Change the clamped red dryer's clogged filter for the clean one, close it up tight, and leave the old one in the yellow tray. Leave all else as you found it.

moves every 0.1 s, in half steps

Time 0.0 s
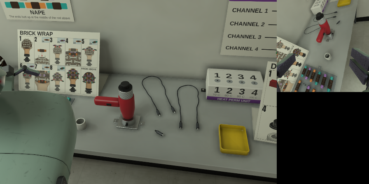C538 R410632424568561540515542410120e329665359

R500500500500500500460
R514500504498504504460
R536500512493508510460
R557502519487514518460
R572500524487518525460
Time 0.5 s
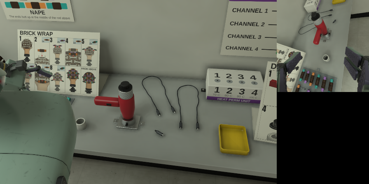C538 R419632427565570530504536407096e329656367

R579500525487520525463
R579500525488520525500
R581500526490520526500
R578498527492518527500
R578498527492518527500
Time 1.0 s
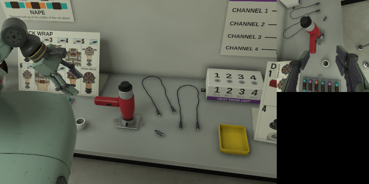C538 R440632435548587511479524405064e339630393

R580500528494520528500
R580500528496520529500
R578500527496520529500
R578500527498520528500
R580500528500520529500
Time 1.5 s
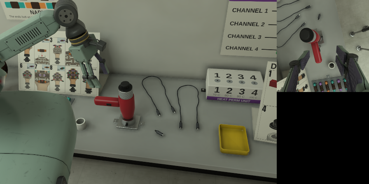C538 R461632442524597500456511411064e364610414

R579502529502520529500
R577502529503518528500e622472551
R568506524504516526500e613492547
R554510520503514521500
R532508512503510512500
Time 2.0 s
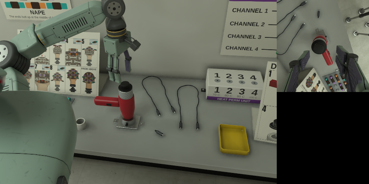C538 R479633448501600499441499419064e394603427

R513504506
hold
R500500500
R500500500500500500488
R501512503
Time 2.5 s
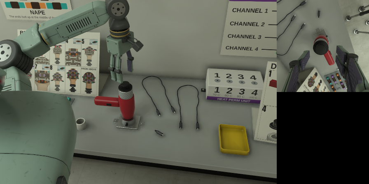C538 R480634449500600500441500419063e397602427

R500532509
R499544511
R498544510
R499536506
R499530502500500500471
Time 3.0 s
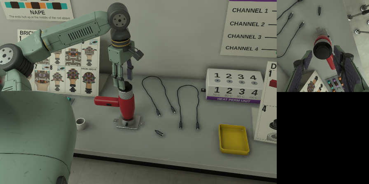C538 R480644451500600499441499420052e395607429

R499522502
R500512500
hold
hold
hold
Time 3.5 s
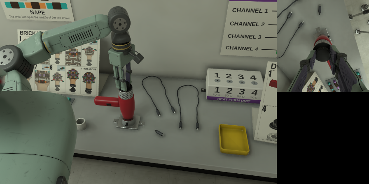C538 R479646451500600500441500419033e395608430

hold
R500498500500472500500
R500498500500428500500
R500498500500396500500e496490494
R500498500500388500500e499494497
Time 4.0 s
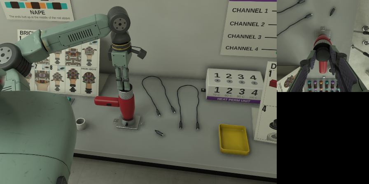C538 R479646451500600500491500400032e394606428

R500498500500386500500e500500500
R501496498502386501500e500494496
R501496498500390500500e500500500
R501496498500388500500e501504503
R501496498500386500500e500500500
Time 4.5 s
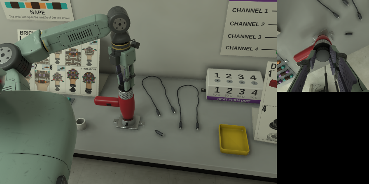C538 R479646451500600500582500443032e394606428

R501496498500390500500e501498498
R501496498500390500500e501496498
R501494498500386500500e501504503
R501494498500388500500e501496498
R501494498500390500500e502500501
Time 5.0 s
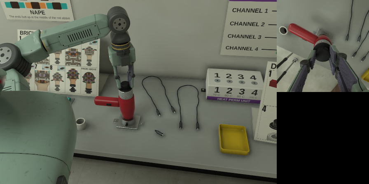C538 R479646451500600500592500539032e394606428

R501494498500388500500e502492496
R503494499500386500500e503496499
R503494499500388500500e502492496
R502492501500388500500
R502492501500418500500
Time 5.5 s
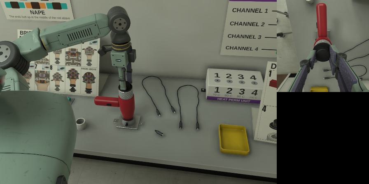C538 R479646451500600500515500599032e394603427

R502492501500458500500
hold
hold
R502494501501502498511
R502494501501506498500
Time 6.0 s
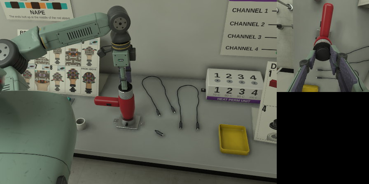C538 R480645451500600500506500600036e394601426

R500496500500516500500
R500500500500552500500
R500502500500588500500
R498502499500608500500e504544524
R500502500500612500500
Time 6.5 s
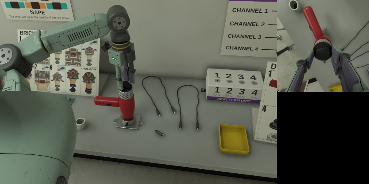C538 R479645451500600500558500582043e395607429

R500502500500612500500
R500500500502612501500
R500500500502612501500e506520511
R500502500500612500500e504510506
R500502500500612500500e503508503
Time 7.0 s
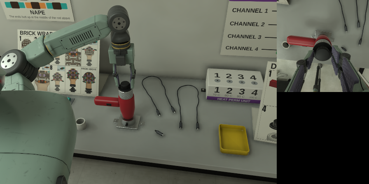C538 R479646451500600500598500482043e396614433

R500500500500612500500e500502500
R500500500500610500500e500498500
R500500500500610500500e499492497
R500500500500612500500
R500500500500610500500e501498498
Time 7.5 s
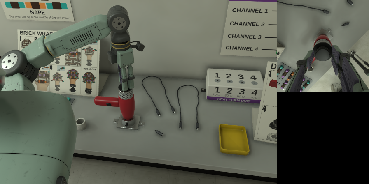C538 R480646451500600500536500407043e396614433

R500502500500612500500
R500500500500610500500e497492497
R500500500500614500500
R500500500500612500500e498498499
R500502500500610500500e498500499
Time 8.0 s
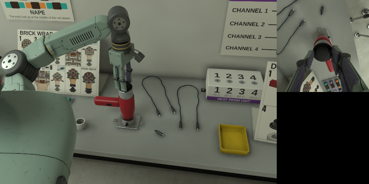C538 R480646451500600500438500421043e396615433

R500500500500612500500e497494497
R500500500500610500500e498500499
R500500500500612500500e499506502
R500500500500612500500e498500499
R500500500500610500500e500500500
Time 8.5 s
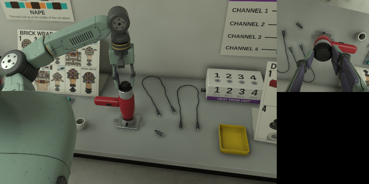C538 R479646451500600500401500512043e396614433

R500500500500612500500e499494497
R500502500500610500500
R500500500500610500500
R500500500500604500480e501506503
R500500500500568500500e496484494
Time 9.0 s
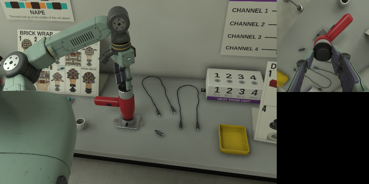C538 R479646451500600500453500588041e397616434

R500500500500522500500
R500500500500464500500
R500502500500418500500
R500500500500398500500
R500500500500396500500
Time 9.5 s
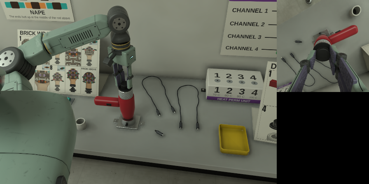C538 R479646451500600500415500552032e395611431

R500500500500394500500e495458478
R500500500500396500500e498474486
R500500500500392500500e501490494
R500500500500396500500e503506503
R500500500500394500500
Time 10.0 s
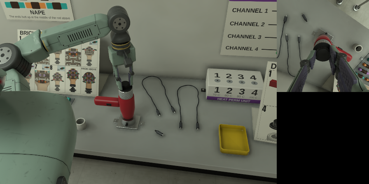C538 R479646451500600500409500459032e394606428

R500500500500394500500e500498500
R500498500500394500500e502500501
R500498500498396499500e502510505
R500498500498394499500e500500500
R500498500500392500500e501504503
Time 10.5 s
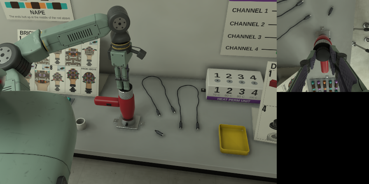C538 R479646451500600500474500404032e394606428

R500498500500396500500e501496498
R500498500500394500500e501504503
R501498498500394500500e501496498
R501498498500394500500e501504503
R501498498500396500500
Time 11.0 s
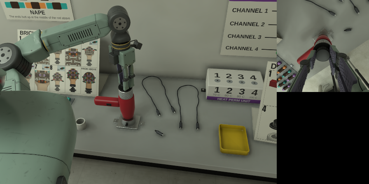C538 R479646451500600500571500430032e395606428

R501498498500394500500e499504502
R501496498500394500500
R501496498500396500500e501504503
R501496498500394500500e500500500
R501496498500394500500e501506503
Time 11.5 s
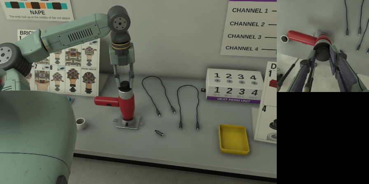C538 R479646451500600500598500519032e395606428

R501496498500394500500e499496497
R501496498500394500500e499504502
R500496500501394498500e499494497
R502496501500394500500
R502496501500394500500e499480488
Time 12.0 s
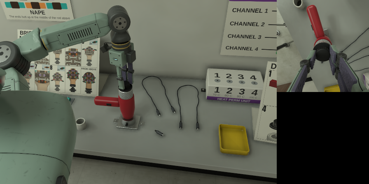C538 R479646451500600500539500592032e394604427

R502494501500400500500e500492496
R500494500500438500500
R500494500500476500500
hold
hold
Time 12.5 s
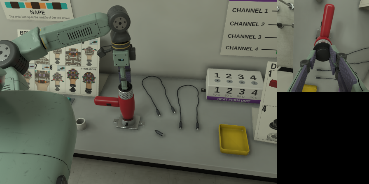C538 R479646451500600499503501600032e394602426

R502494501500504500511
R502496501500516500500
R500496500501552498500
R500498500500590500500e502536519
R500502500500608500500
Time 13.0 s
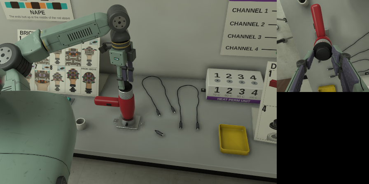C538 R479645451500600500538500592043e395606429

R500502500500612500500
R501500498502614501500
R500500500502612501500
R500502500500610500500e504512506
R500502500500610500500e499504502
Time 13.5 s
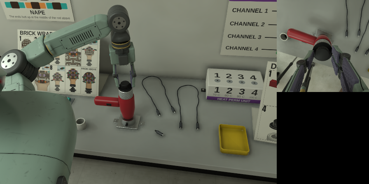C538 R480645451500600500599500515043e396614432

R498500499500612500500e501494498
R500500500500612500500
R500500500500612500500e500500500
R500502500500614500500e502502501
R500500500500614500500e497492497
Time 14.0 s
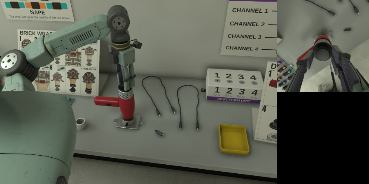C538 R479645451500600500555500417043e396614433

R500500500500614500500
R500500500500610500500e500500500
R500502500500610500500e500500500
R500500500500612500500e499494497
R500500500500612500500e498500499
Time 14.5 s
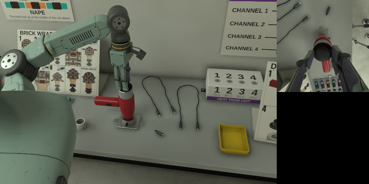C538 R479645451500600500456500410043e396614433

R500500500500612500500e501506503
R500500500500612500500e500500500
R500502500500612500500e498500499
R500502500500612500500e497494497
R500500500500610500500
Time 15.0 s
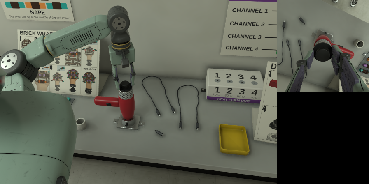C538 R479646451500600500400500490043e396614432

R500500500500612500500e500498500
R502500501500614500500e500502500
R500500500500610500500e497494497
R500500500500612500500e500502500
R500500500500606500480
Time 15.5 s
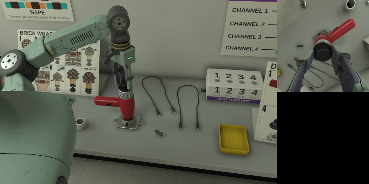C538 R479646451500600500441500580043e396614433

R500500500500568500500
R500502500500522500500
R500500500500464500500
R500500500500418500500
R500500500500398500500
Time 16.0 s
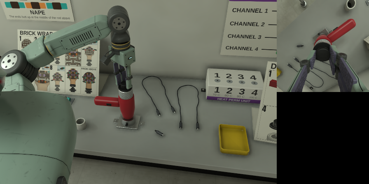C538 R479646451500600500433500575032e396614433

R500500500500396500500
R500498500500396500500e494460480
R500498500500394500500
R500498500500396500500e499478488
R500498500500396500500e500490496
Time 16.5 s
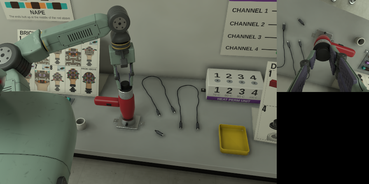C538 R479646451500600500402500478032e394606428

R501498498500396500500e500498500
R501498498500394500500e500498500
R501498498500394500500e502502501
R501498498500394500500e501498498
R501498498498396499500e500500500
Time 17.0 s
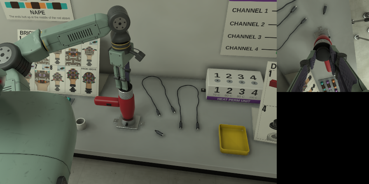C538 R479646451500600500463500407032e395605428

R501498498500396500500e500498500
R501496498500394500500e502500501
R501496498498396499500e500498500
R501496498500396500500e500500500
R501496498500394500500e500500500
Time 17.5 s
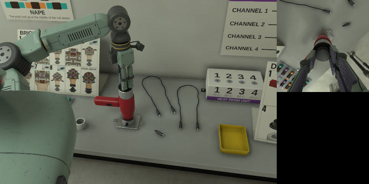C538 R479646451500600500556500417032e395605428

R503496499500396500500e500510504
R503496499500394500500
R502496501501394498500e500502500
R502496501501394498500e498500499
R502496501500396500500e501504503
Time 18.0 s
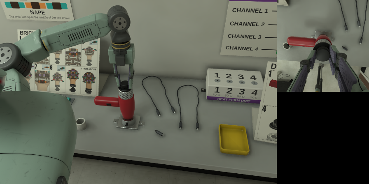C538 R479646451500600500599500490032e395605428

R502494501500394500500e501494498
R502494501501394498500e499502502
R502494501501396498500e499496497
R502494501500396500500e502502501
R500494500500396500500e500494496
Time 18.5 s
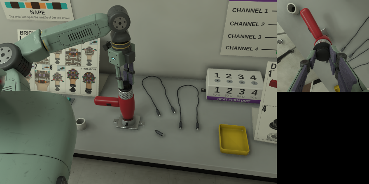C538 R479646451500600500565500576032e395606428

R500494500500394500500
R500494500502402501500
R500494500502436501500
hold
R500494500500496500500
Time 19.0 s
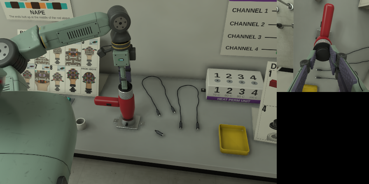C538 R479645451500600500504500600032e394600425

hold
R500494500500500500511
R500494500500504500500
R500496500500514500500e499510506
R500502500500550500500
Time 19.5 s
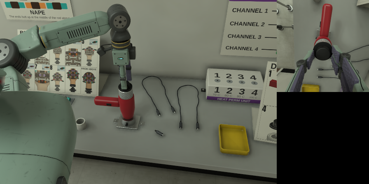C538 R480644451500600500512500599043e395600425

R500502500500586500500
R500502500500602500500
R500502500500608500500
R500502500500610500500e505542522
R500500500500608500500
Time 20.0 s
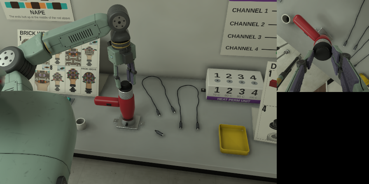C538 R480645451500600500588500547043e395610431

R500500500500606500500
R500502500502606501500e502512505
R500502500502608501500e499506502
R498500499500608500500e497492497
R500500500500608500500
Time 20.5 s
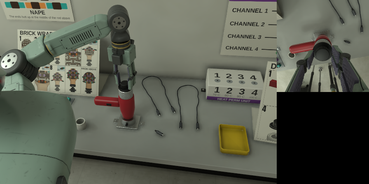C538 R479645451500600500588500453043e396614432

R500500500500608500500e498500499
R500502500500608500500e501498498
R500500500500608500500e500502500
R500500500500606500500e500498500
R500500500500610500500e500498500
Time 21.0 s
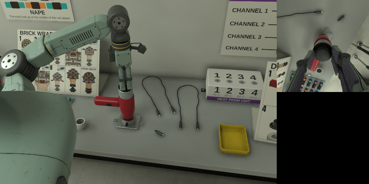C538 R479645451500600500519500402043e396614433

R500500500500610500500e499494497
R500500500500606500500
R500500500500608500500e500498500
R500502500500608500500e500500500
R500500500500608500500e499496497
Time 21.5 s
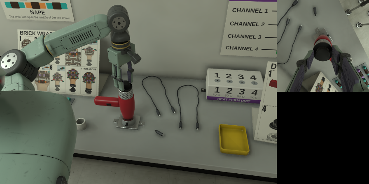C538 R479645451500600500421500439043e396614432

R500500500500608500500e500502500
R500500500500606500500e501504503
R500502500500608500500e500500500
R500502500500606500500e500498500
R500500500500606500500e499494497
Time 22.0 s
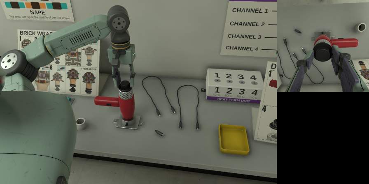C538 R479646451500600500403500523043e396614433

R500500500500606500500
R500500500500602500480
R502500501500568500500
R500500500500520500500
R498500499500464500500
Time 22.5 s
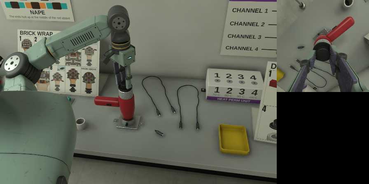C538 R480646451500600500437500577033e397617434

R498500499500418500500
R498498499500396500500e490460482
R501498498500392500500
R501498498500394500500
R501498498500394500500
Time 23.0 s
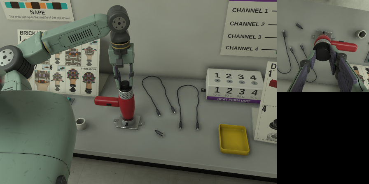C538 R479645451500600500400500505032e395609430

R501498498500394500500e500476487
R501498498498392499500e501488494
R501498498498392499500e503498499
R501496498500394500500e501496498
R501496498500396500500e502502501
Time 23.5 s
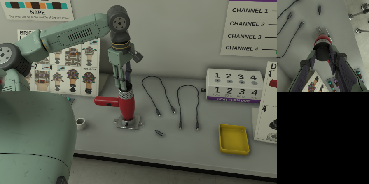C538 R479645451500600500448500415032e394606428

R501496498500396500500e502498501
R503496499498394499500e502500501
R503496499498396499500e501496498
R503496499500394500500e502502501
R503496499500396500500e500500500
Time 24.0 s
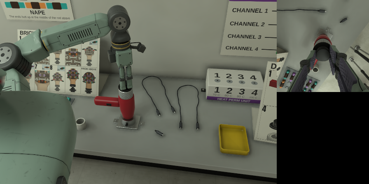C538 R479645451499600500540500408032e395605428

R503494499501394498500e500500500
R502494501501394498500e501496498
R502494501501394498500e502500501
R502494501501396498500e500498500
R502496501500396500500e502500501
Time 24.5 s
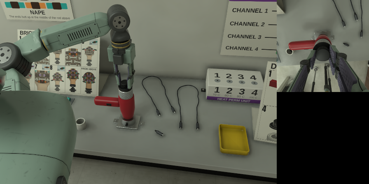C538 R479645451500600500596500473032e395605428

R500500500500404500500e502500501
R500500500500440500500
R500500500500476500500
hold
hold
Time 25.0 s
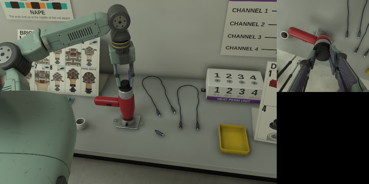C538 R479645451500600500598500519032e395605428

R500494500500492500500
R500486500500486500500
R500472500500490500500
R500466500
R500476500
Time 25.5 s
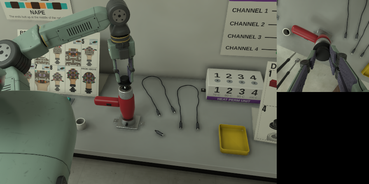C538 R479639451500600500597500525032e396602427

hold
hold
hold
R494490528500508500500
R487486558500518500500
R482504578500524500500
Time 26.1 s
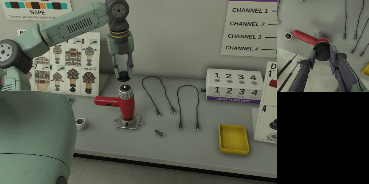C538 R478637456500600499598500519032e397602427

R479530589503528499500
R481554586503530499500
R483572576502532501500
R489588559502532501500
R494598541502530501500
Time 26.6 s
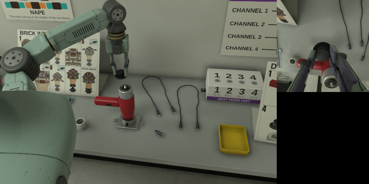C538 R474649476500600499600500495032e398613433

R499606522501530498500e487562518
R503606508501530498500e484562515
R504604495500530500500e483560512
R506602487500528500500e487552509
R506588487500522500500e489544506
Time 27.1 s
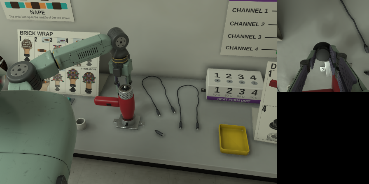C538 R474677479500600499595500468032e395629437

R504576491500516500500
R502552496501508498500
R501538498
R500520500
R500510500500500500512
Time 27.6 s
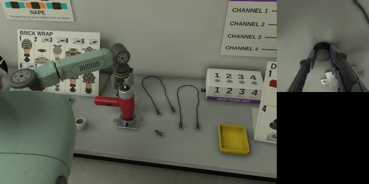C538 R475693477500600500591500458032e394636437

hold
hold
hold
hold
hold
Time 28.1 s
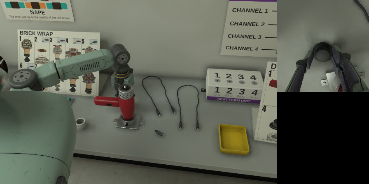C538 R475694477500600500591500458044e394636438

R502470501502500501527
R504438502503500499500
R510412507506502496500
R515404511511504496500
R520398509513506495500
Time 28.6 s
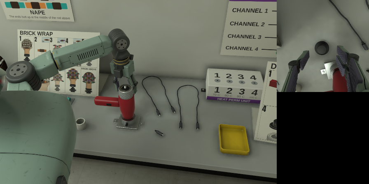C538 R477677479502600505590500457066e395627436

R521396503512506492500
R519396491512506492500
R517400477511506494500
R513410457511506494500
R507420442512506492500
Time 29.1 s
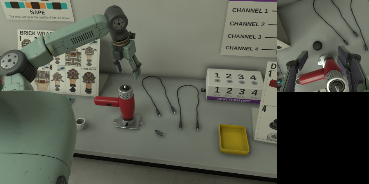C538 R482648473510598517587500451071e395614432

R497440424514506493500e464474477
R491462413511506494500
R488492411510504493500
R486520424508504493500
R491544452
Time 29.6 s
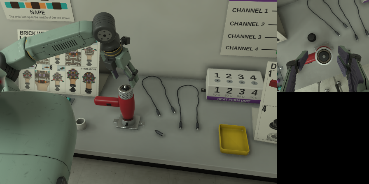C538 R479644451517595527585500447071e383610426

R497556483500502500500
R501554498
R500540500500500500478
R500524500
R500510500
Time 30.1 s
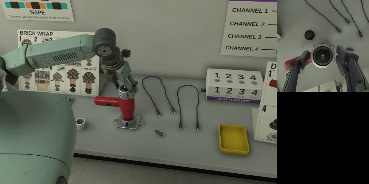C538 R479654450517595527585500447061e381615427

hold
hold
hold
R500498500
R500482500500500500496
R500464500
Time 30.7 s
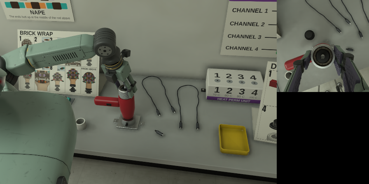C538 R479654450517595527585500447053e381614427

R500452500
R500448500
R500450500
R500458500e509488500
R500476500
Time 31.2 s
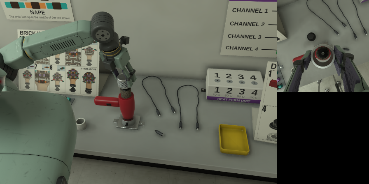C538 R479641450517595527585500447052e383609426

hold
hold
R505488474500502500500
R511478446500506500500
R521492426500510500500
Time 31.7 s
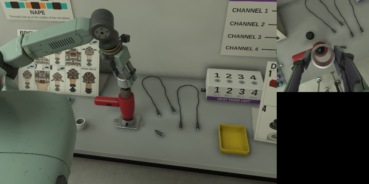C538 R480637445517595527584500446052e384607425

R527520416497510501500
R530552424497510501500e523524522
R528576438500510500500e525554536
R523592455500510500500e517558534
R517596468498510499500
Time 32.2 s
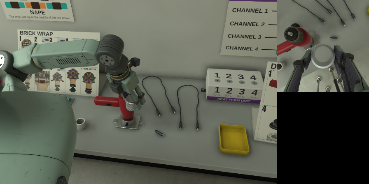C538 R487652427519595525579501438052e389614430

R513598477498512499500
R510604483500512500500
R508604488500510500500
R505598494500510500500e498536510
R502586496498508499500e493528506
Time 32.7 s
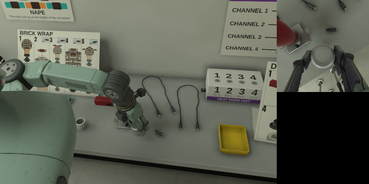C538 R490679423521595523572501431052e390624434

R499570497
R500552500501502498500
R500534500
R500518500
R500508500500500500512
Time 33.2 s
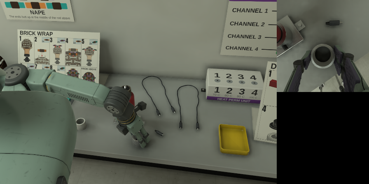C538 R490692423523595522570500429053e390629435

R500504500
hold
hold
hold
hold
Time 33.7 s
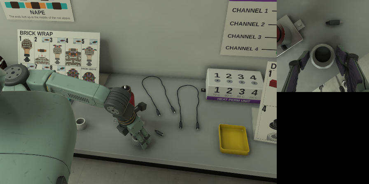C538 R490692423523595522570500429065e390630435

R500470500
R497440501500500500494
R493416501500496500500
R485408500500492500500
R475402502500490500500
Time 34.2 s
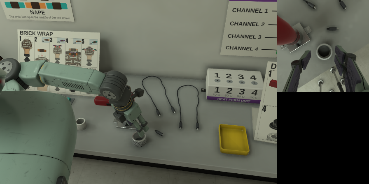C538 R488674423522595523573500432059e388622433

R466404507499488502500
R462408516499488502500e471472478
R462410526500488500500
R464418541500488500500
R470424557499488502500
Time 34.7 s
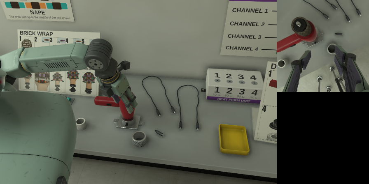C538 R478650430519595525580500440059e380614426

R484436574499490502500
R497456584500490500500
R508486583502490501500
R515514573502490501500
R511538543
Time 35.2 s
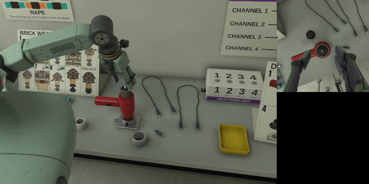C538 R479644450517595526585500447059e382612426

R505550513e499528513
R502550501
R502540501500500500478
R500524500
hold
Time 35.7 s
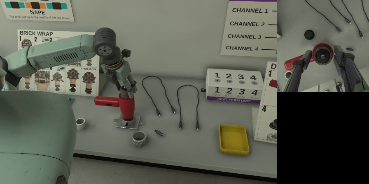C538 R479654450517595526585500447051e381617428

hold
R500500500
hold
R500498500
R500482500
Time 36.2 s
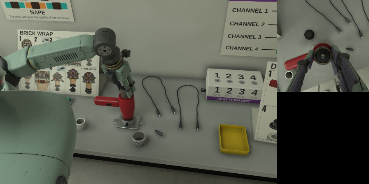C538 R479654450517595526585500447040e381617428

R500464500
R500452500
R500450500
R500452500
R500458500
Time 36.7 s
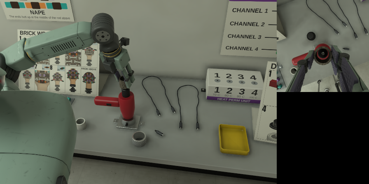C538 R479641450517595526585500447040e383611427

R500476500
R502492501
hold
R500500500
R503498499
R527492493500506500500
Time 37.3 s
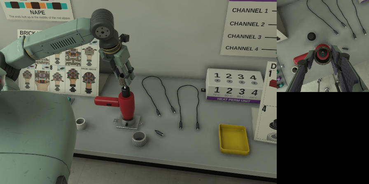C538 R479639450517595526585500447040e384610426

R557488486500514500500
R580496479502520501500
R592508476503522499500
R598518472501522498500e578508522
R598524472501522498500e580514521
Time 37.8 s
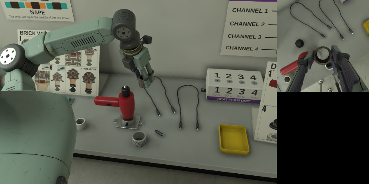C538 R497639446520595524576501435040e401608431

R597530471501524498500
R595530471501524498500
R594532472500522500500
R594536472500522500500
R592538472501524498500
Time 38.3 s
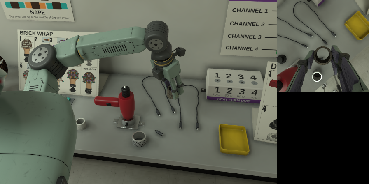C538 R523647438524595519561501421040e423612434

R590538471499524497500
R590538471499522497500
R589542473501522498500
R590544471501524498500
R589542473501524498500
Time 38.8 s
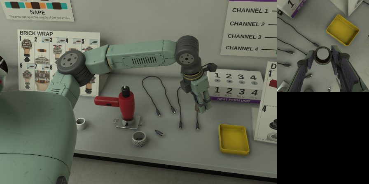C538 R550659429528595513541500409040e444618432

R587544474501522498500
R588548472501522498500
R585548473501522498500
R582550474501522498500
R566546480501520498500
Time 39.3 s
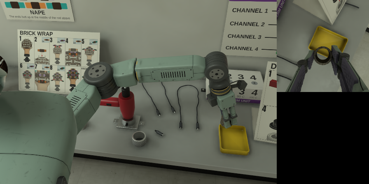C538 R572671422530595507521500402040e465626425

R550540486501516498500
R527524493
hold
hold
hold
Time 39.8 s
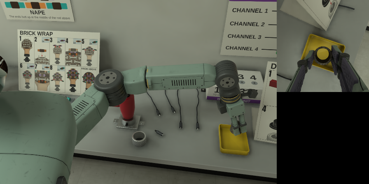C538 R579677420531595505514500401040e471630422

R499522502
R497544501
R497552501
R499548502
R500540500
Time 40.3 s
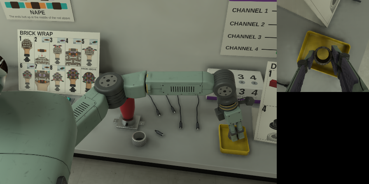C538 R579685420531595505514500401040e470635423

R500528500
R500516500
R500506500500500500511
hold
hold
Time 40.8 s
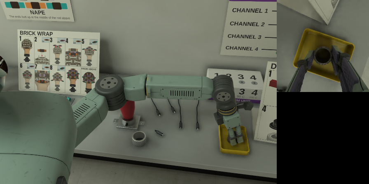C538 R579691420531595505514500401044e470637424

hold
hold
hold
R497470501
R489442499500498500512
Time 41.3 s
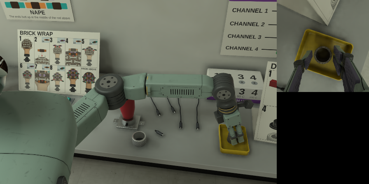C538 R579687420531595505514500401051e470636424

R458438496500490500500
R425458492499480502500e433474536
R400474494499476502500
R397484495499476502500
R394490496499474502500
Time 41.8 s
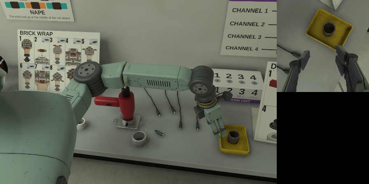C538 R557678419530595511532501405063e453628432

R393492498497474501500
R393492499497474501500
R394494502499474502500
R391494503499474502500
R391496503498474504500
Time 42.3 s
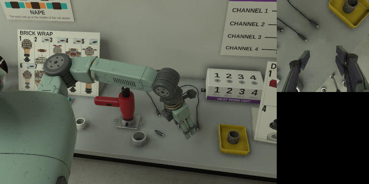C538 R531676419528595517552500415063e428622437

R394496507498474504500e412492504
R390496509499474502500
R391498512497474501500
R393498513498474504500
R394498515498474504500
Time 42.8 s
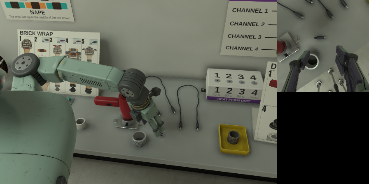C538 R500675421521595522572500431063e403620436

R395498518499474502500
R392498519497472501500
R393500522497474501500
R396502525499474502500e403516458
R397502528499474502500
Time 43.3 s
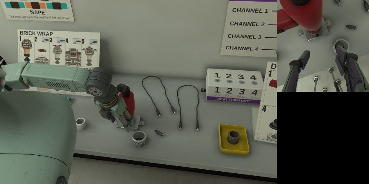C538 R471674427516595526587499450063e375621427

R398502531499474502500
R397502534499474502500
R399502538499474502500
R402504541499474502500
R407508545499474502500
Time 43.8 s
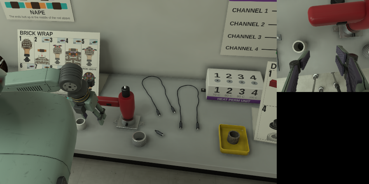C538 R445675437509596528596500472063e352626410

R412512548499476502500
R425518545500478500500e463528457
R443520538502482501500
R470514522
R490504507501496503500
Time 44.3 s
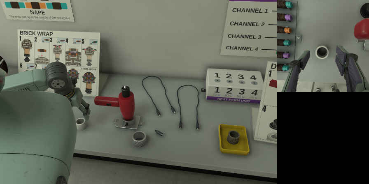C538 R430679446505596529599499486063e342632399

hold
R500498500500500500500
hold
hold
R502522501500500500494
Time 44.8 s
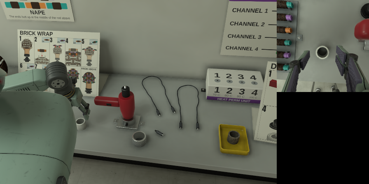C538 R430679446504596529599500487063e342632399

R499542502
R499546502
R499540502
R500534500
R500530500500500500480
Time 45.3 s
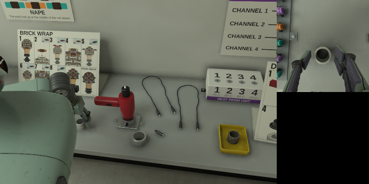C538 R430690446504596529599500487057e342637400

R500520500
R500508500
hold
hold
hold
R500496500
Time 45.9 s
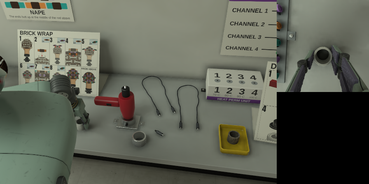C538 R430692446504596529599500487041e342638400

R500478500
R500458500
R500448500
R500450500
R500470500
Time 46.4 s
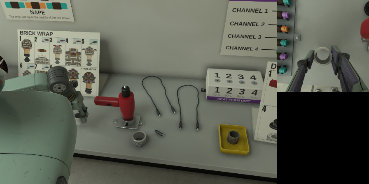C538 R430682446504596529599500487041e342633399

hold
hold
hold
R500500500
R503484497500502500500
R510454492500508500500
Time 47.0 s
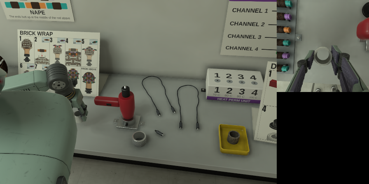C538 R430680446504596529599500486041e342632399

R521426488500512500500
R533410484500516500500
R548408487500518500500
R558408489500518500500e547456541
R569414494500518500500e556454545
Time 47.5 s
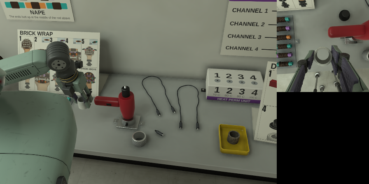C538 R440657442508596528596500472041e350620405

R576422502500518500500
R584430508500518500500
R590440515500518500500
R596452520500518500500
R598468527501518498500
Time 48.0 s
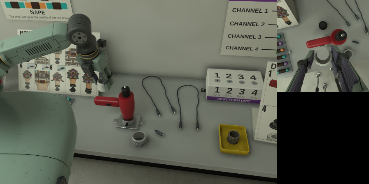C538 R463639445512596526590500457041e370608417

R592484529501518498500
R577504529501514498500
R550512521503510499500
R520510509
R503504503501500498500
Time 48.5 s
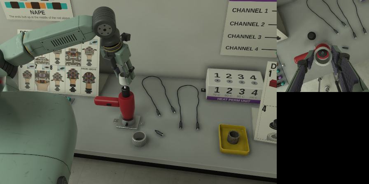C538 R480638450515596525585501447041e384605424

Re498508505
hold
hold
hold
R499518497
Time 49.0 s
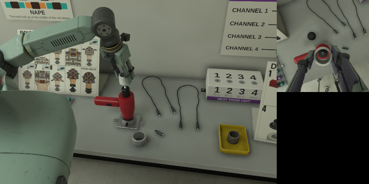C538 R479639451515596525585500447041e384606425

R499534497
R500534500
R499524502
R500518500
R500520500
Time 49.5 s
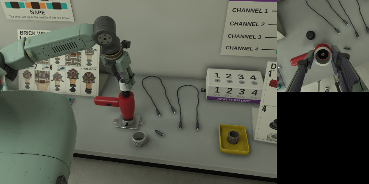C538 R479646451515596525585500447041e383609426

R500526500
R500530500
R500532500
R500532500
R500520500
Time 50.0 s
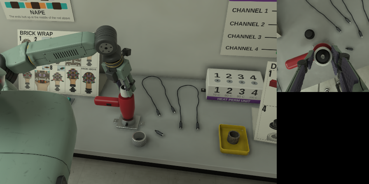C538 R479654451515596525585500447041e381612427

R500506500
hold
hold
R500502500500500500511
hold
hold
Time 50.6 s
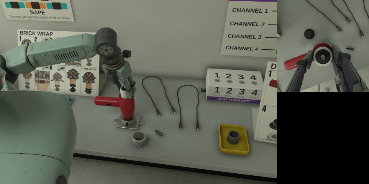C538 R479655451515596525585500447047e381613427

hold
hold
hold
R500484500
R500458500
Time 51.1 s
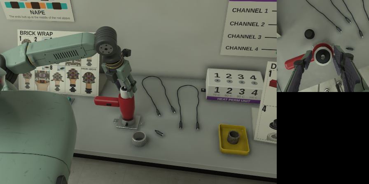C538 R479653451515596525585500447052e381612427

R494444484500502500525
R481448459500506500500
R476474436500510500500e474496484
R480510423500510500500e474510490
R494542421500512500500
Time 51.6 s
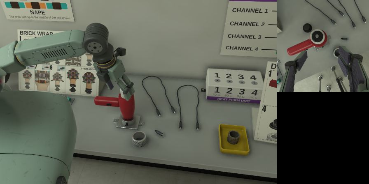C538 R475646436518595524581500442077e377609423

R511562428500512500500
R525574441500512500500
R535580457498512499500
R542580471497512501500
R549582480498512499500
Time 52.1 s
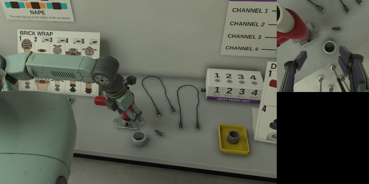C538 R484667424520596522574500433077e382614427

R543574487500510500500
R533562495500508500500
R522540499501506498500
R509518500
hold
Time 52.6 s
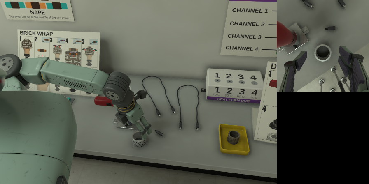C538 R490678423521595521570500429077e389618432

hold
hold
R502520501500500500494e504516506
R502540501
R501546503
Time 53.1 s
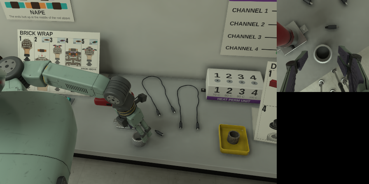C538 R490684423521595521571500429071e390620433

R499542502
R500536500
R501532498500500500478
R500520500
R500508500
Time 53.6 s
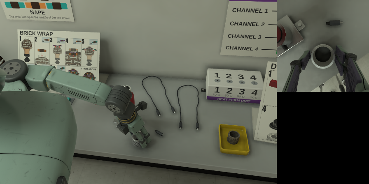C538 R490692423521595521571500429056e390624434

hold
hold
hold
R500496500
R500478500
R500458500
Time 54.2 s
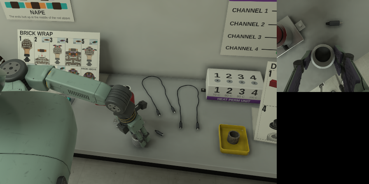C538 R490690423521595522570500429052e390623434

R498450499
R500452500
R500468500
hold
hold
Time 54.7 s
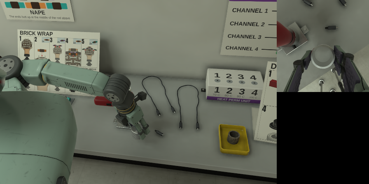C538 R490680423521595521570500429052e389619432

hold
R501468503500496500500
R500432504500494500500
R499408508500490500500e501468489
R498396514500488500500e509490500
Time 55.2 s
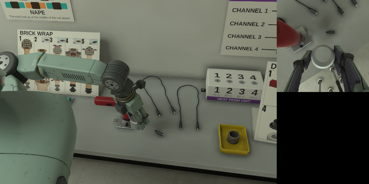C538 R490665424520595523574500433052e389615431

R496392523500488500500e509490500
R492396532499488502500e504474491
R485400544499488502500
R479412556500488500500
R470430576500488500500
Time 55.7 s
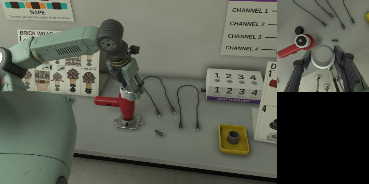C538 R486639435518595524581499441052e389609428

R465456587502488501500
R467492577502490501500
R473516560502492501500
R485518533
hold
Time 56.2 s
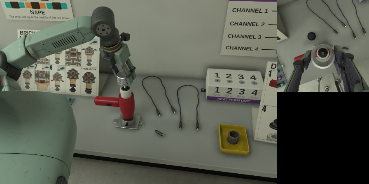C538 R479638451516596525585500447052e385610427

hold
hold
R500518500
R500534500e494522508
R500534500
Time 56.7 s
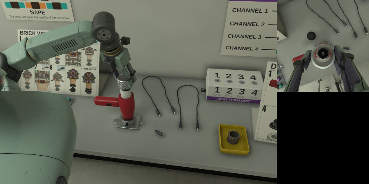C538 R479643451516595525585500447052e384612428

R502524501
R500518500
R500518500
R500524500
R500532500
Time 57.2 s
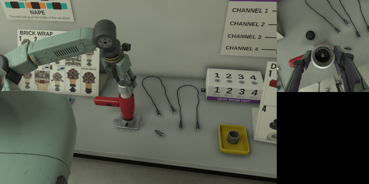C538 R479649451516595525585500447052e383615428

R500534500
R500532500
R500520500
hold
hold
R500500500500500500512
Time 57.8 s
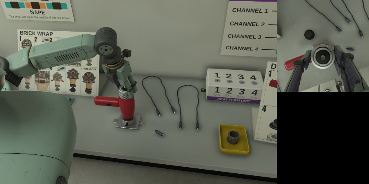C538 R479654451516595525585500447052e382618429

hold
hold
hold
hold
hold
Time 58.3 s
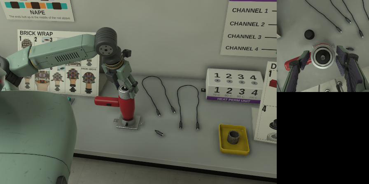C538 R479654451516595525585500447065e382618429

R500484500
R500454500
R510442511497492501495
R524456533494478504500
R532486554491470505500
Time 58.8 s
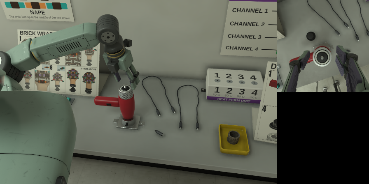C538 R481645452514596525587500451064e388612429

R529514566489466504500
R515534568489464504500
R499548565489462504500
R484556554488464501500
R472564547488464501500e500540515
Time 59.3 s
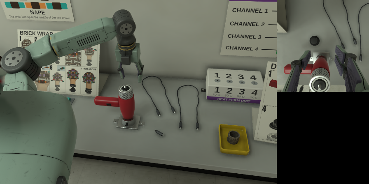C538 R485652469503599517598500481060e399613433

R469568534488464501500e492538512
R469572525488464501500e487538509
R472574518489464499500e483538508
R475578513490464498500e483538508
R481572507490468498500
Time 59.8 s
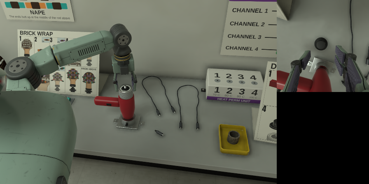C538 R476673477499600505598500518060e396624436

R490560502490474498500
R496540500494482499500
R500518500
hold
hold
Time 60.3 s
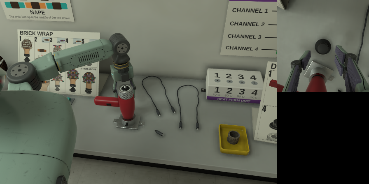C538 R475682477500600500595500531060e395628437

hold
R500524500500500500494
R499546502
R497552501
R500542500501500498472
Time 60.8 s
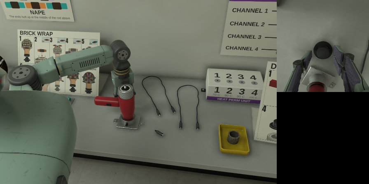C538 R475689478500600500595500531054e394632437

R500524500
R500510500500500500500
hold
hold
hold
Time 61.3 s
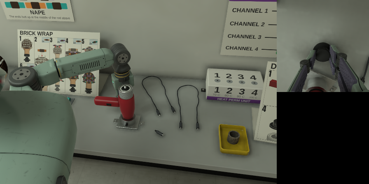C538 R475693478500600500595500531032e394633437

R500496500
R500476500
R500456500
R500446500
R500452500
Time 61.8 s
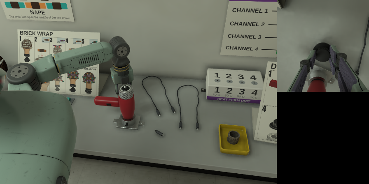C538 R475684478500600500595500531032e394630437

R500470500
hold
R500500500
hold
R500496500500498500500
R500474500500490500500
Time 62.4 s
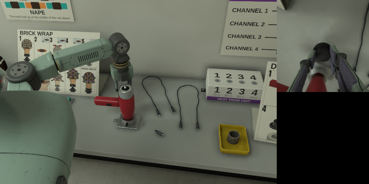C538 R475681478500600500595500532032e395628436

R500446500500480500500
R501422498500470500500
R502412496500464500500
R503410493500464500500
R504406486500462500500
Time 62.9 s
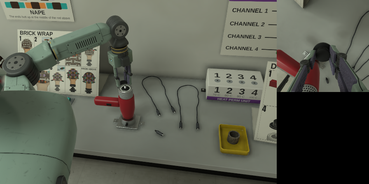C538 R475662477500600500583500556032e397617434

R504408477500462500500
R506412468498462499500
R508422453497462501500e506458481
R510434439499462502500e501460478
R512456426500464500500
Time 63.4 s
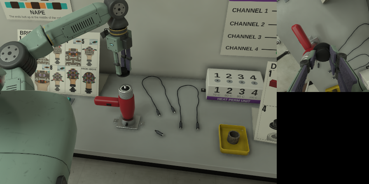C538 R477640466500600500559500581032e399604429

R510478419500464500500e485482484
R510504430498468499500e487506500
R506520452497476501500e489514506
R503518475497486501500
R502508490
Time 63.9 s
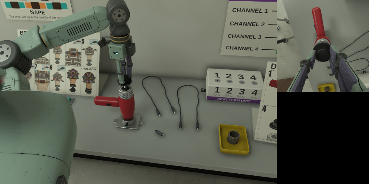C538 R479640451500600500537500593032e396603427

hold
hold
R499500502501478498500
R499500502501460498500
R500510500500470500500
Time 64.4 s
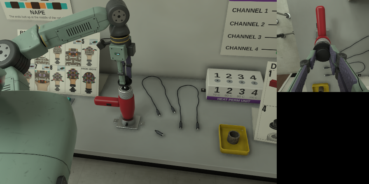C538 R479640451500600500527500596032e395601426

R500522500
R500524500
R500516500
R500514500
R500514500500506500500
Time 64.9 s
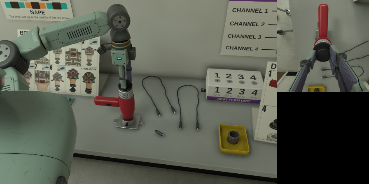C538 R479645451500600500518500598032e394603427

R500508500500544500500
R500504500500586500500e503538521
R500504500500608500500
R500504500500610500500
R500504500500610500500
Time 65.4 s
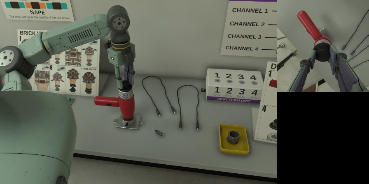C538 R479645451500600500579500562032e395610431

R500504500500610500500
R500504500500612500500e502514505
R500504500500612500500
R500504500500612500500e500500500
R500504500500610500500e500500500
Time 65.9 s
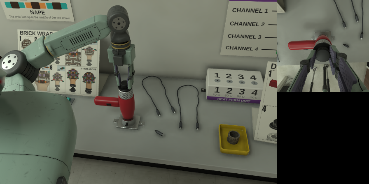C538 R479646451500600500594500466032e396614433

R500504500500612500500e497494497
R500504500499614502500
R500504500499612502500e502500501
R500504500499612502500e500500500
R498504499500610500500e496496498
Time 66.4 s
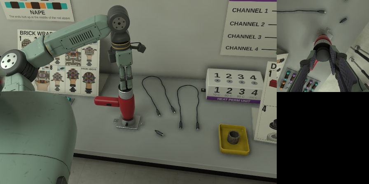C538 R479646451500600500530500405032e396614432

R498504499500610500500e500498500
R498504499500610500500e501506503
R500504500500612500500e500502500
R500504500500614500500
R500504500502612501500e500498500
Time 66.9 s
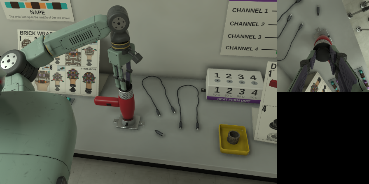C538 R479646451501600500435500424032e396615433

R498504499502614501500e500498500
R498504499500612500500e497492497
R499504502499612502500
R499504502500612500500e500500500
R499504502500610500500e498498499
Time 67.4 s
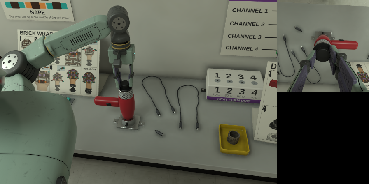C538 R479646451500600500403500525032e396614433

R499504502500612500500
R499504502500612500500e502512505
R500504500500604500500e500500500
R500504500500564500500
R500504500500526500500
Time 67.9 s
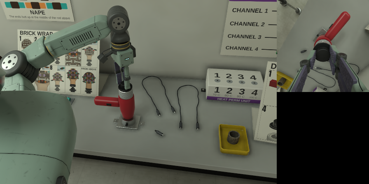C538 R479646451500600500458500591032e396615433

hold
hold
R501502503500496500511
R501500503500486500500
R502498501500450500500
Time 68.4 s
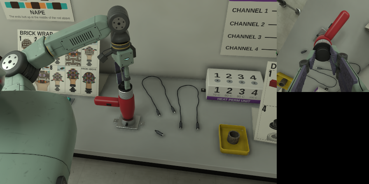C538 R479646451500600500458500591035e396615433

R500498500500412500500
R500498500500392500500
R500500500500388500500
R500500500500390500500e495458478
R500500500500390500500e497480488
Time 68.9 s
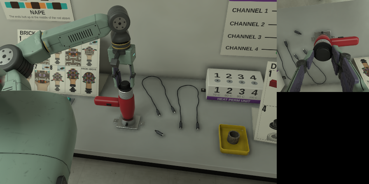C538 R480646451500600500402500519043e395606429

R500498500500390500500
R500500500500390500500e499502502
R498500499500390500500
R500502500500392500500e499504502
R500500500500390500500e501506503
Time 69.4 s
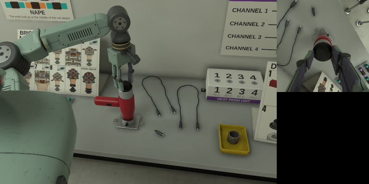C538 R479646451500600500431500427043e394605428

R500500500500388500500e500510504
R500500500500388500500e498498499
R500500500500388500500e500500500
R500500500500388500500e499496497
R500500500500390500500e500502500
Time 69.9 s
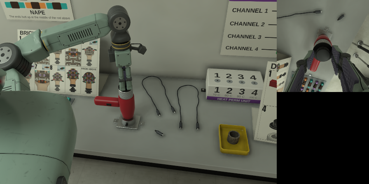C538 R479646451500600500527500404043e395605428

R500500500500388500500e499496497
R500500500500388500500e500500500
R500500500500390500500e500506504
R500500500500390500500e499502502
R500500500500390500500e500500500
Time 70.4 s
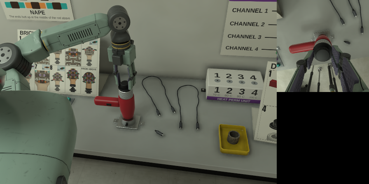C538 R479646451500600500596500473043e395605428

R500500500500390500500e499498497
R500500500500388500500e500500500
R500500500500390500500e500498500
R500500500500390500500e501506503
R500500500500388500500e501498498
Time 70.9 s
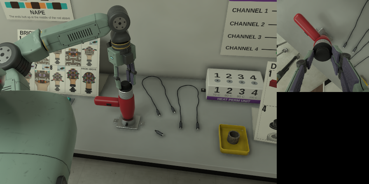C538 R479646451500600500574500568043e394606428

R500500500500390500500
R500500500500396500480
R500500500500432500500
R500500500500480500500
R500500500500538500500
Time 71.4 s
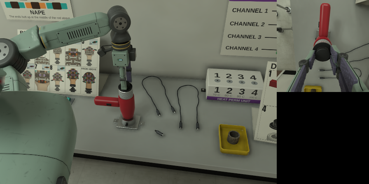C538 R479646451500600500513500599033e394600425

R500500500500582500500
R499500502500602500500e502542525
R499500502500604500500
R499500502500606500500
R499500502500606500500
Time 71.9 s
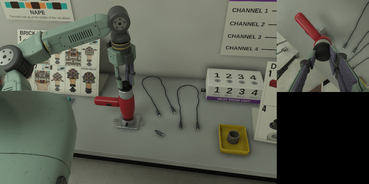C538 R479646451500600500584500554032e395609430

R501500503500606500500
R501500503500604500500e504524511
R501500503500606500500e503508503
R502500501500604500500
R502500501500604500500e500498500
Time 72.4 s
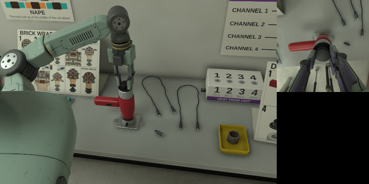C538 R479646451500600500592500461032e396615433

R502500501500604500500
R502500501500606500500e497494497
R502500501500604500500
R502500501500604500500e499496497
R502500501500604500500e499494497
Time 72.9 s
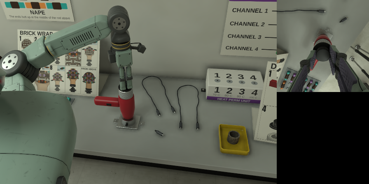C538 R479646451500600500520500402032e396614433

R502500501500606500500e500502500
R502500501500606500500e498498499
R500500500500606500500
R500500500500606500500e501494498
R500500500500604500500
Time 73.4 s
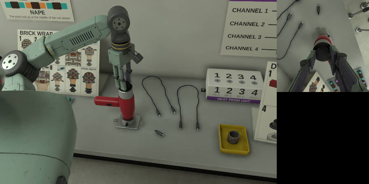C538 R479646451500600500430500428032e396614433

R500500500500606500500e499496497
R500500500500606500500e499494497
R500500500500606500500e500500500
R500500500500606500500e500498500
R500500500500606500500
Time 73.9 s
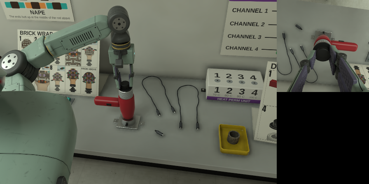C538 R479646451500600500402500518032e396614433

R500500500500604500500e499496497
R500500500500606500500
R500500500500604500500e504514506
R500500500500598500500
R500500500500562500500
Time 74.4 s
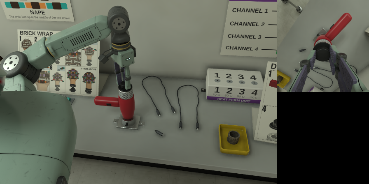C538 R479646451500600500458500591032e397617434

R500500500500522500500
hold
hold
R500500500500496500511
R500500500500486500500
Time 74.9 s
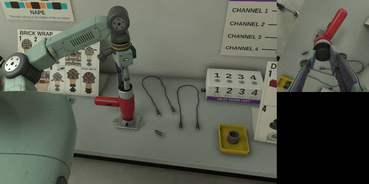C538 R480646451500600500464500593034e397618434

R499500502500448500500
R499500502500410500500
R500498500500390500500
R501500498500388500500
R501500498500388500500
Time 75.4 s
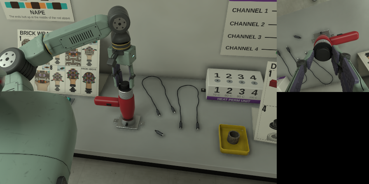C538 R480646451500600500406500534043e396612431

R500500500500388500500
R499498502500390500500
R500500500500388500500e495484491
R500500500501390498500e497494497
R500500500501388498500e498500499
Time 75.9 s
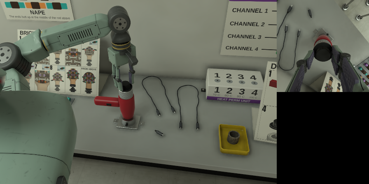C538 R480646451500600500416500446043e394605428

R500500500500390500500e501506503
R500500500500388500500e501502503
R500500500500390500500e500500500
R500500500500386500500e498498499
R500500500500388500500e500508504
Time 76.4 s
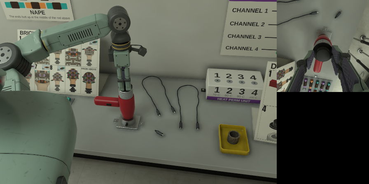C538 R479646451500600500513500401043e395605428

R500500500500388500500
R500500500500388500500e500502500
R500498500500390500500e498500499
R500500500500386500500e499506502
R500500500500386500500e497494497
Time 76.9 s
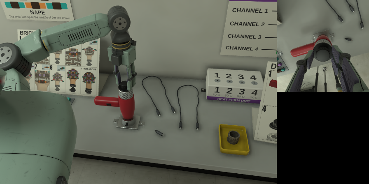C538 R479646451500600500587500451043e395605428

R500500500500390500500e500500500
R500500500500390500500e500500500
R500502500500390500500e499506502
R500500500500388500500e498498499
R500500500500390500500e500500500
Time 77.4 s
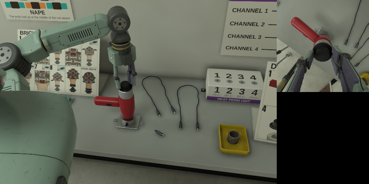C538 R479646451500600500581500558043e394605428

R500500500500388500500e499488493
R500500500500388500500e499496497
R500498500500394500480e499494497
R500500500500434500500
R500500500500478500500
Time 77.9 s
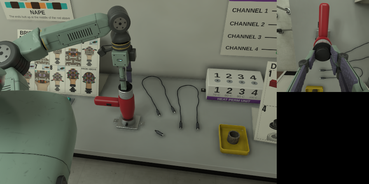C538 R479646451500600500515500599037e394603427

R500500500500536500500
R499500502500582500500
R499502502500602500500
R500502500500606500500e506540520
R502500501500608500500
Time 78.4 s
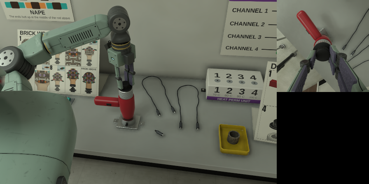C538 R479646451500600500573500568032e395610431

R502500501500606500500
R501500503500606500500e502512505
R501500503500604500500
R502500501500604500500e500500500
R502500501500608500500e500498500
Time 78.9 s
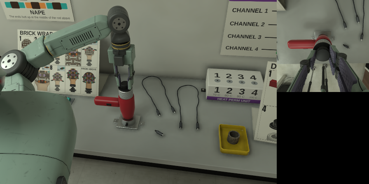C538 R479646451500600500595500470032e396614433

R502502501500608500500e500500500
R502502501500606500500e498500499
R502500501500606500500
R502500501500604500500e499496497
R502500501500606500500
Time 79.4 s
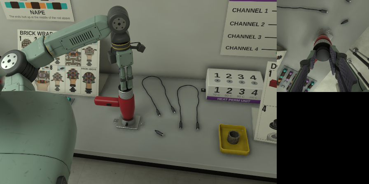C538 R479646451500600500528500404032e396614433

R502500501500606500500e498498499
R502500501500606500500e498496499
R500500500500606500500e500500500
R500500500500604500500e501496498
R500502500500606500500
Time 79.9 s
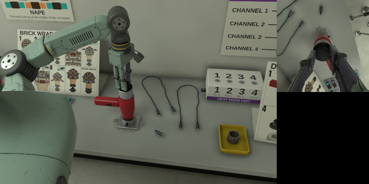C538 R479646451500600500436500423032e396614433

R500502500500606500500e496498498
R500502500500604500500
R500500500500604500500e500498500
R500500500500606500500e499496497
R500500500500604500500e500502500
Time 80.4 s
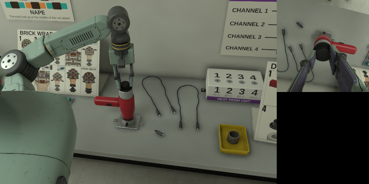C538 R479646451500600500400500509032e396614433

R500500500500608500500e500500500
R500500500500604500500
R500500500500606500500e502512505
R500500500500606500500e498498499
R500502500500598500500
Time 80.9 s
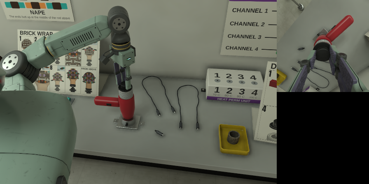C538 R479646451500600500451500587032e396615433

R500500500500562500500
hold
R500500500500504500500
hold
R499500502500500500511
R499500502500496500500
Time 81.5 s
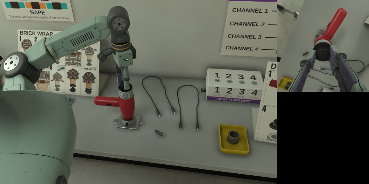C538 R479646451500600500468500595033e397617434

R500500500500484500500
R500500500500448500500
R500500500500410500500e491468485
R500500500500394500500
R501500498500390500500
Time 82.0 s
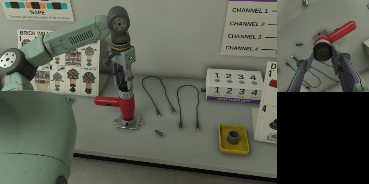C538 R479646451500600500422500563043e395611431

R500500500500388500500
R500500500500390500500
R500498500500386500500e498484490
R500500500500386500500e499504502
R500500500500388500500e499504502
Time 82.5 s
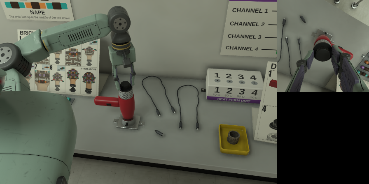C538 R479646451500600500403500475043e395606428

R500500500500388500500e498500499
R500500500500386500500e499496497
R500500500500388500500e498500499
R500500500500388500500e498498499
R500500500500388500500e500508504
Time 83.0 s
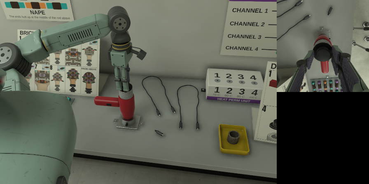C538 R479646451500600500483500402043e394605428

R500500500500390500500e498500499
R500500500500390500500e500502500
R500500500500390500500e500492496
R500500500500388500500e500500500
R500500500500388500500e500500500
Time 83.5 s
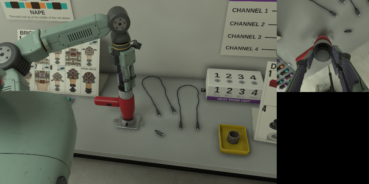C538 R479646451500600500575500434043e394605428

R500500500500388500500e501506503
R500500500500388500500e500498500
R500500500500388500500e502500501
R500500500500386500500e501494498
R500500500500390500500e500500500
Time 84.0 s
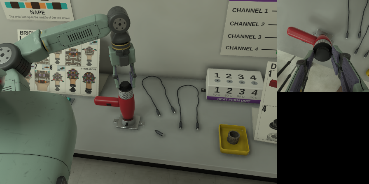C538 R480646451500600500595500530043e394605428

R500500500500388500500e501506503
R500500500500388500500e502502501
R500500500500388500500
R500500500500398500480
R500498500500434500500
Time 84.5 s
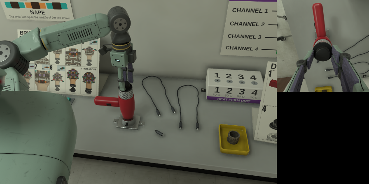C538 R480646451500600500533500595043e394602426

R500500500498480499500
R499500502498538499500e499522513
R499500502500584500500
R499502502500608500500
R499500502500610500500
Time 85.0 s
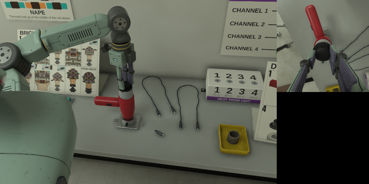C538 R479646451500600500551500586032e395606429

R499500502500610500500
R499500502501610498500e506542520
R501502503501612498500
R501502503501612498500e501514507
R501502503501610498500
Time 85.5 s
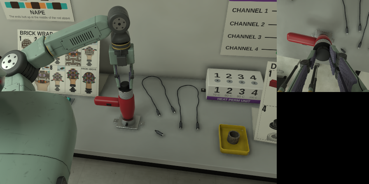C538 R479646451500600500600500502032e396614433

R501502503501610498500e497494497
R502502501501610498500
R502502501501610498500e498498499
R502500501500610500500e498498499
R502500501500610500500e499504502
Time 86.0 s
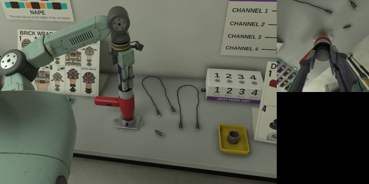C538 R479646451500600500546500411032e396614433

R502500501500608500500e500500500
R502500501500610500500e501496498
R502500501500610500500e497494497
R502500501500610500500
R502500501500608500500e500500500
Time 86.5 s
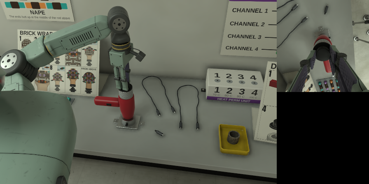C538 R479646451500600500459500409032e396615433

R500502500500612500500e500500500
R500502500500610500500e498500499
R500502500500608500500e500500500
R500500500500608500500e499494497
R502500501500612500500e501496498
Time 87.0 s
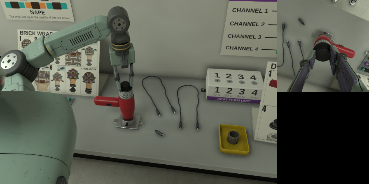C538 R479646451500600500400500494033e396614432

R499500502500616500500e504502502
R500500500500614500500e500500500
R500500500500614500500
R501500503502608501500
R500502500500568500500
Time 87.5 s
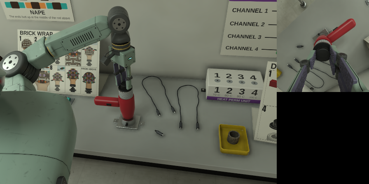C538 R479646451500600500434500575033e397616434

hold
hold
R499502502500504500500
hold
hold
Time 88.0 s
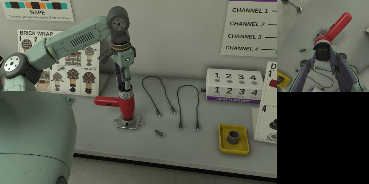C538 R479646451500600500451501587032e397618434

R500500500502500501518
hold
hold
R500500500
hold
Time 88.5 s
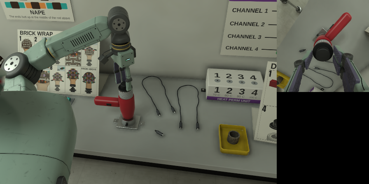C538 R479646451500600500451500587050e397618434

hold
R500496500
R498478499
R496456494501500498540
R488444479509500495500
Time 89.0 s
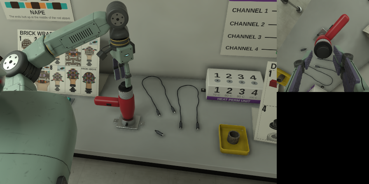C538 R479642450500600501451500587051e397615433

R477442463518500490500
R470446451522500486500
R469452448523500484500e438478467
R473462457518500489500
R478472466513500491500
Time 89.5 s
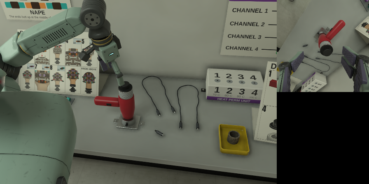C538 R471628438512597520450488586090e384609426

R489484482507500494500
R496496494
hold
hold
hold
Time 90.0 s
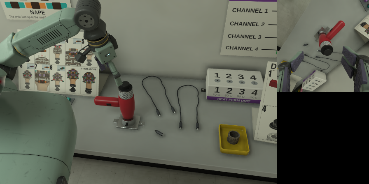C538 R471626437514597522450487586090e382609425

hold
hold
hold
hold
hold
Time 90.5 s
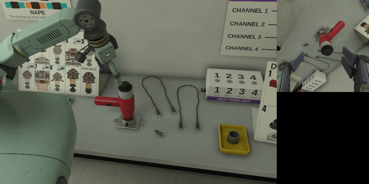C538 R471626437514597522450488586090e382609425

done
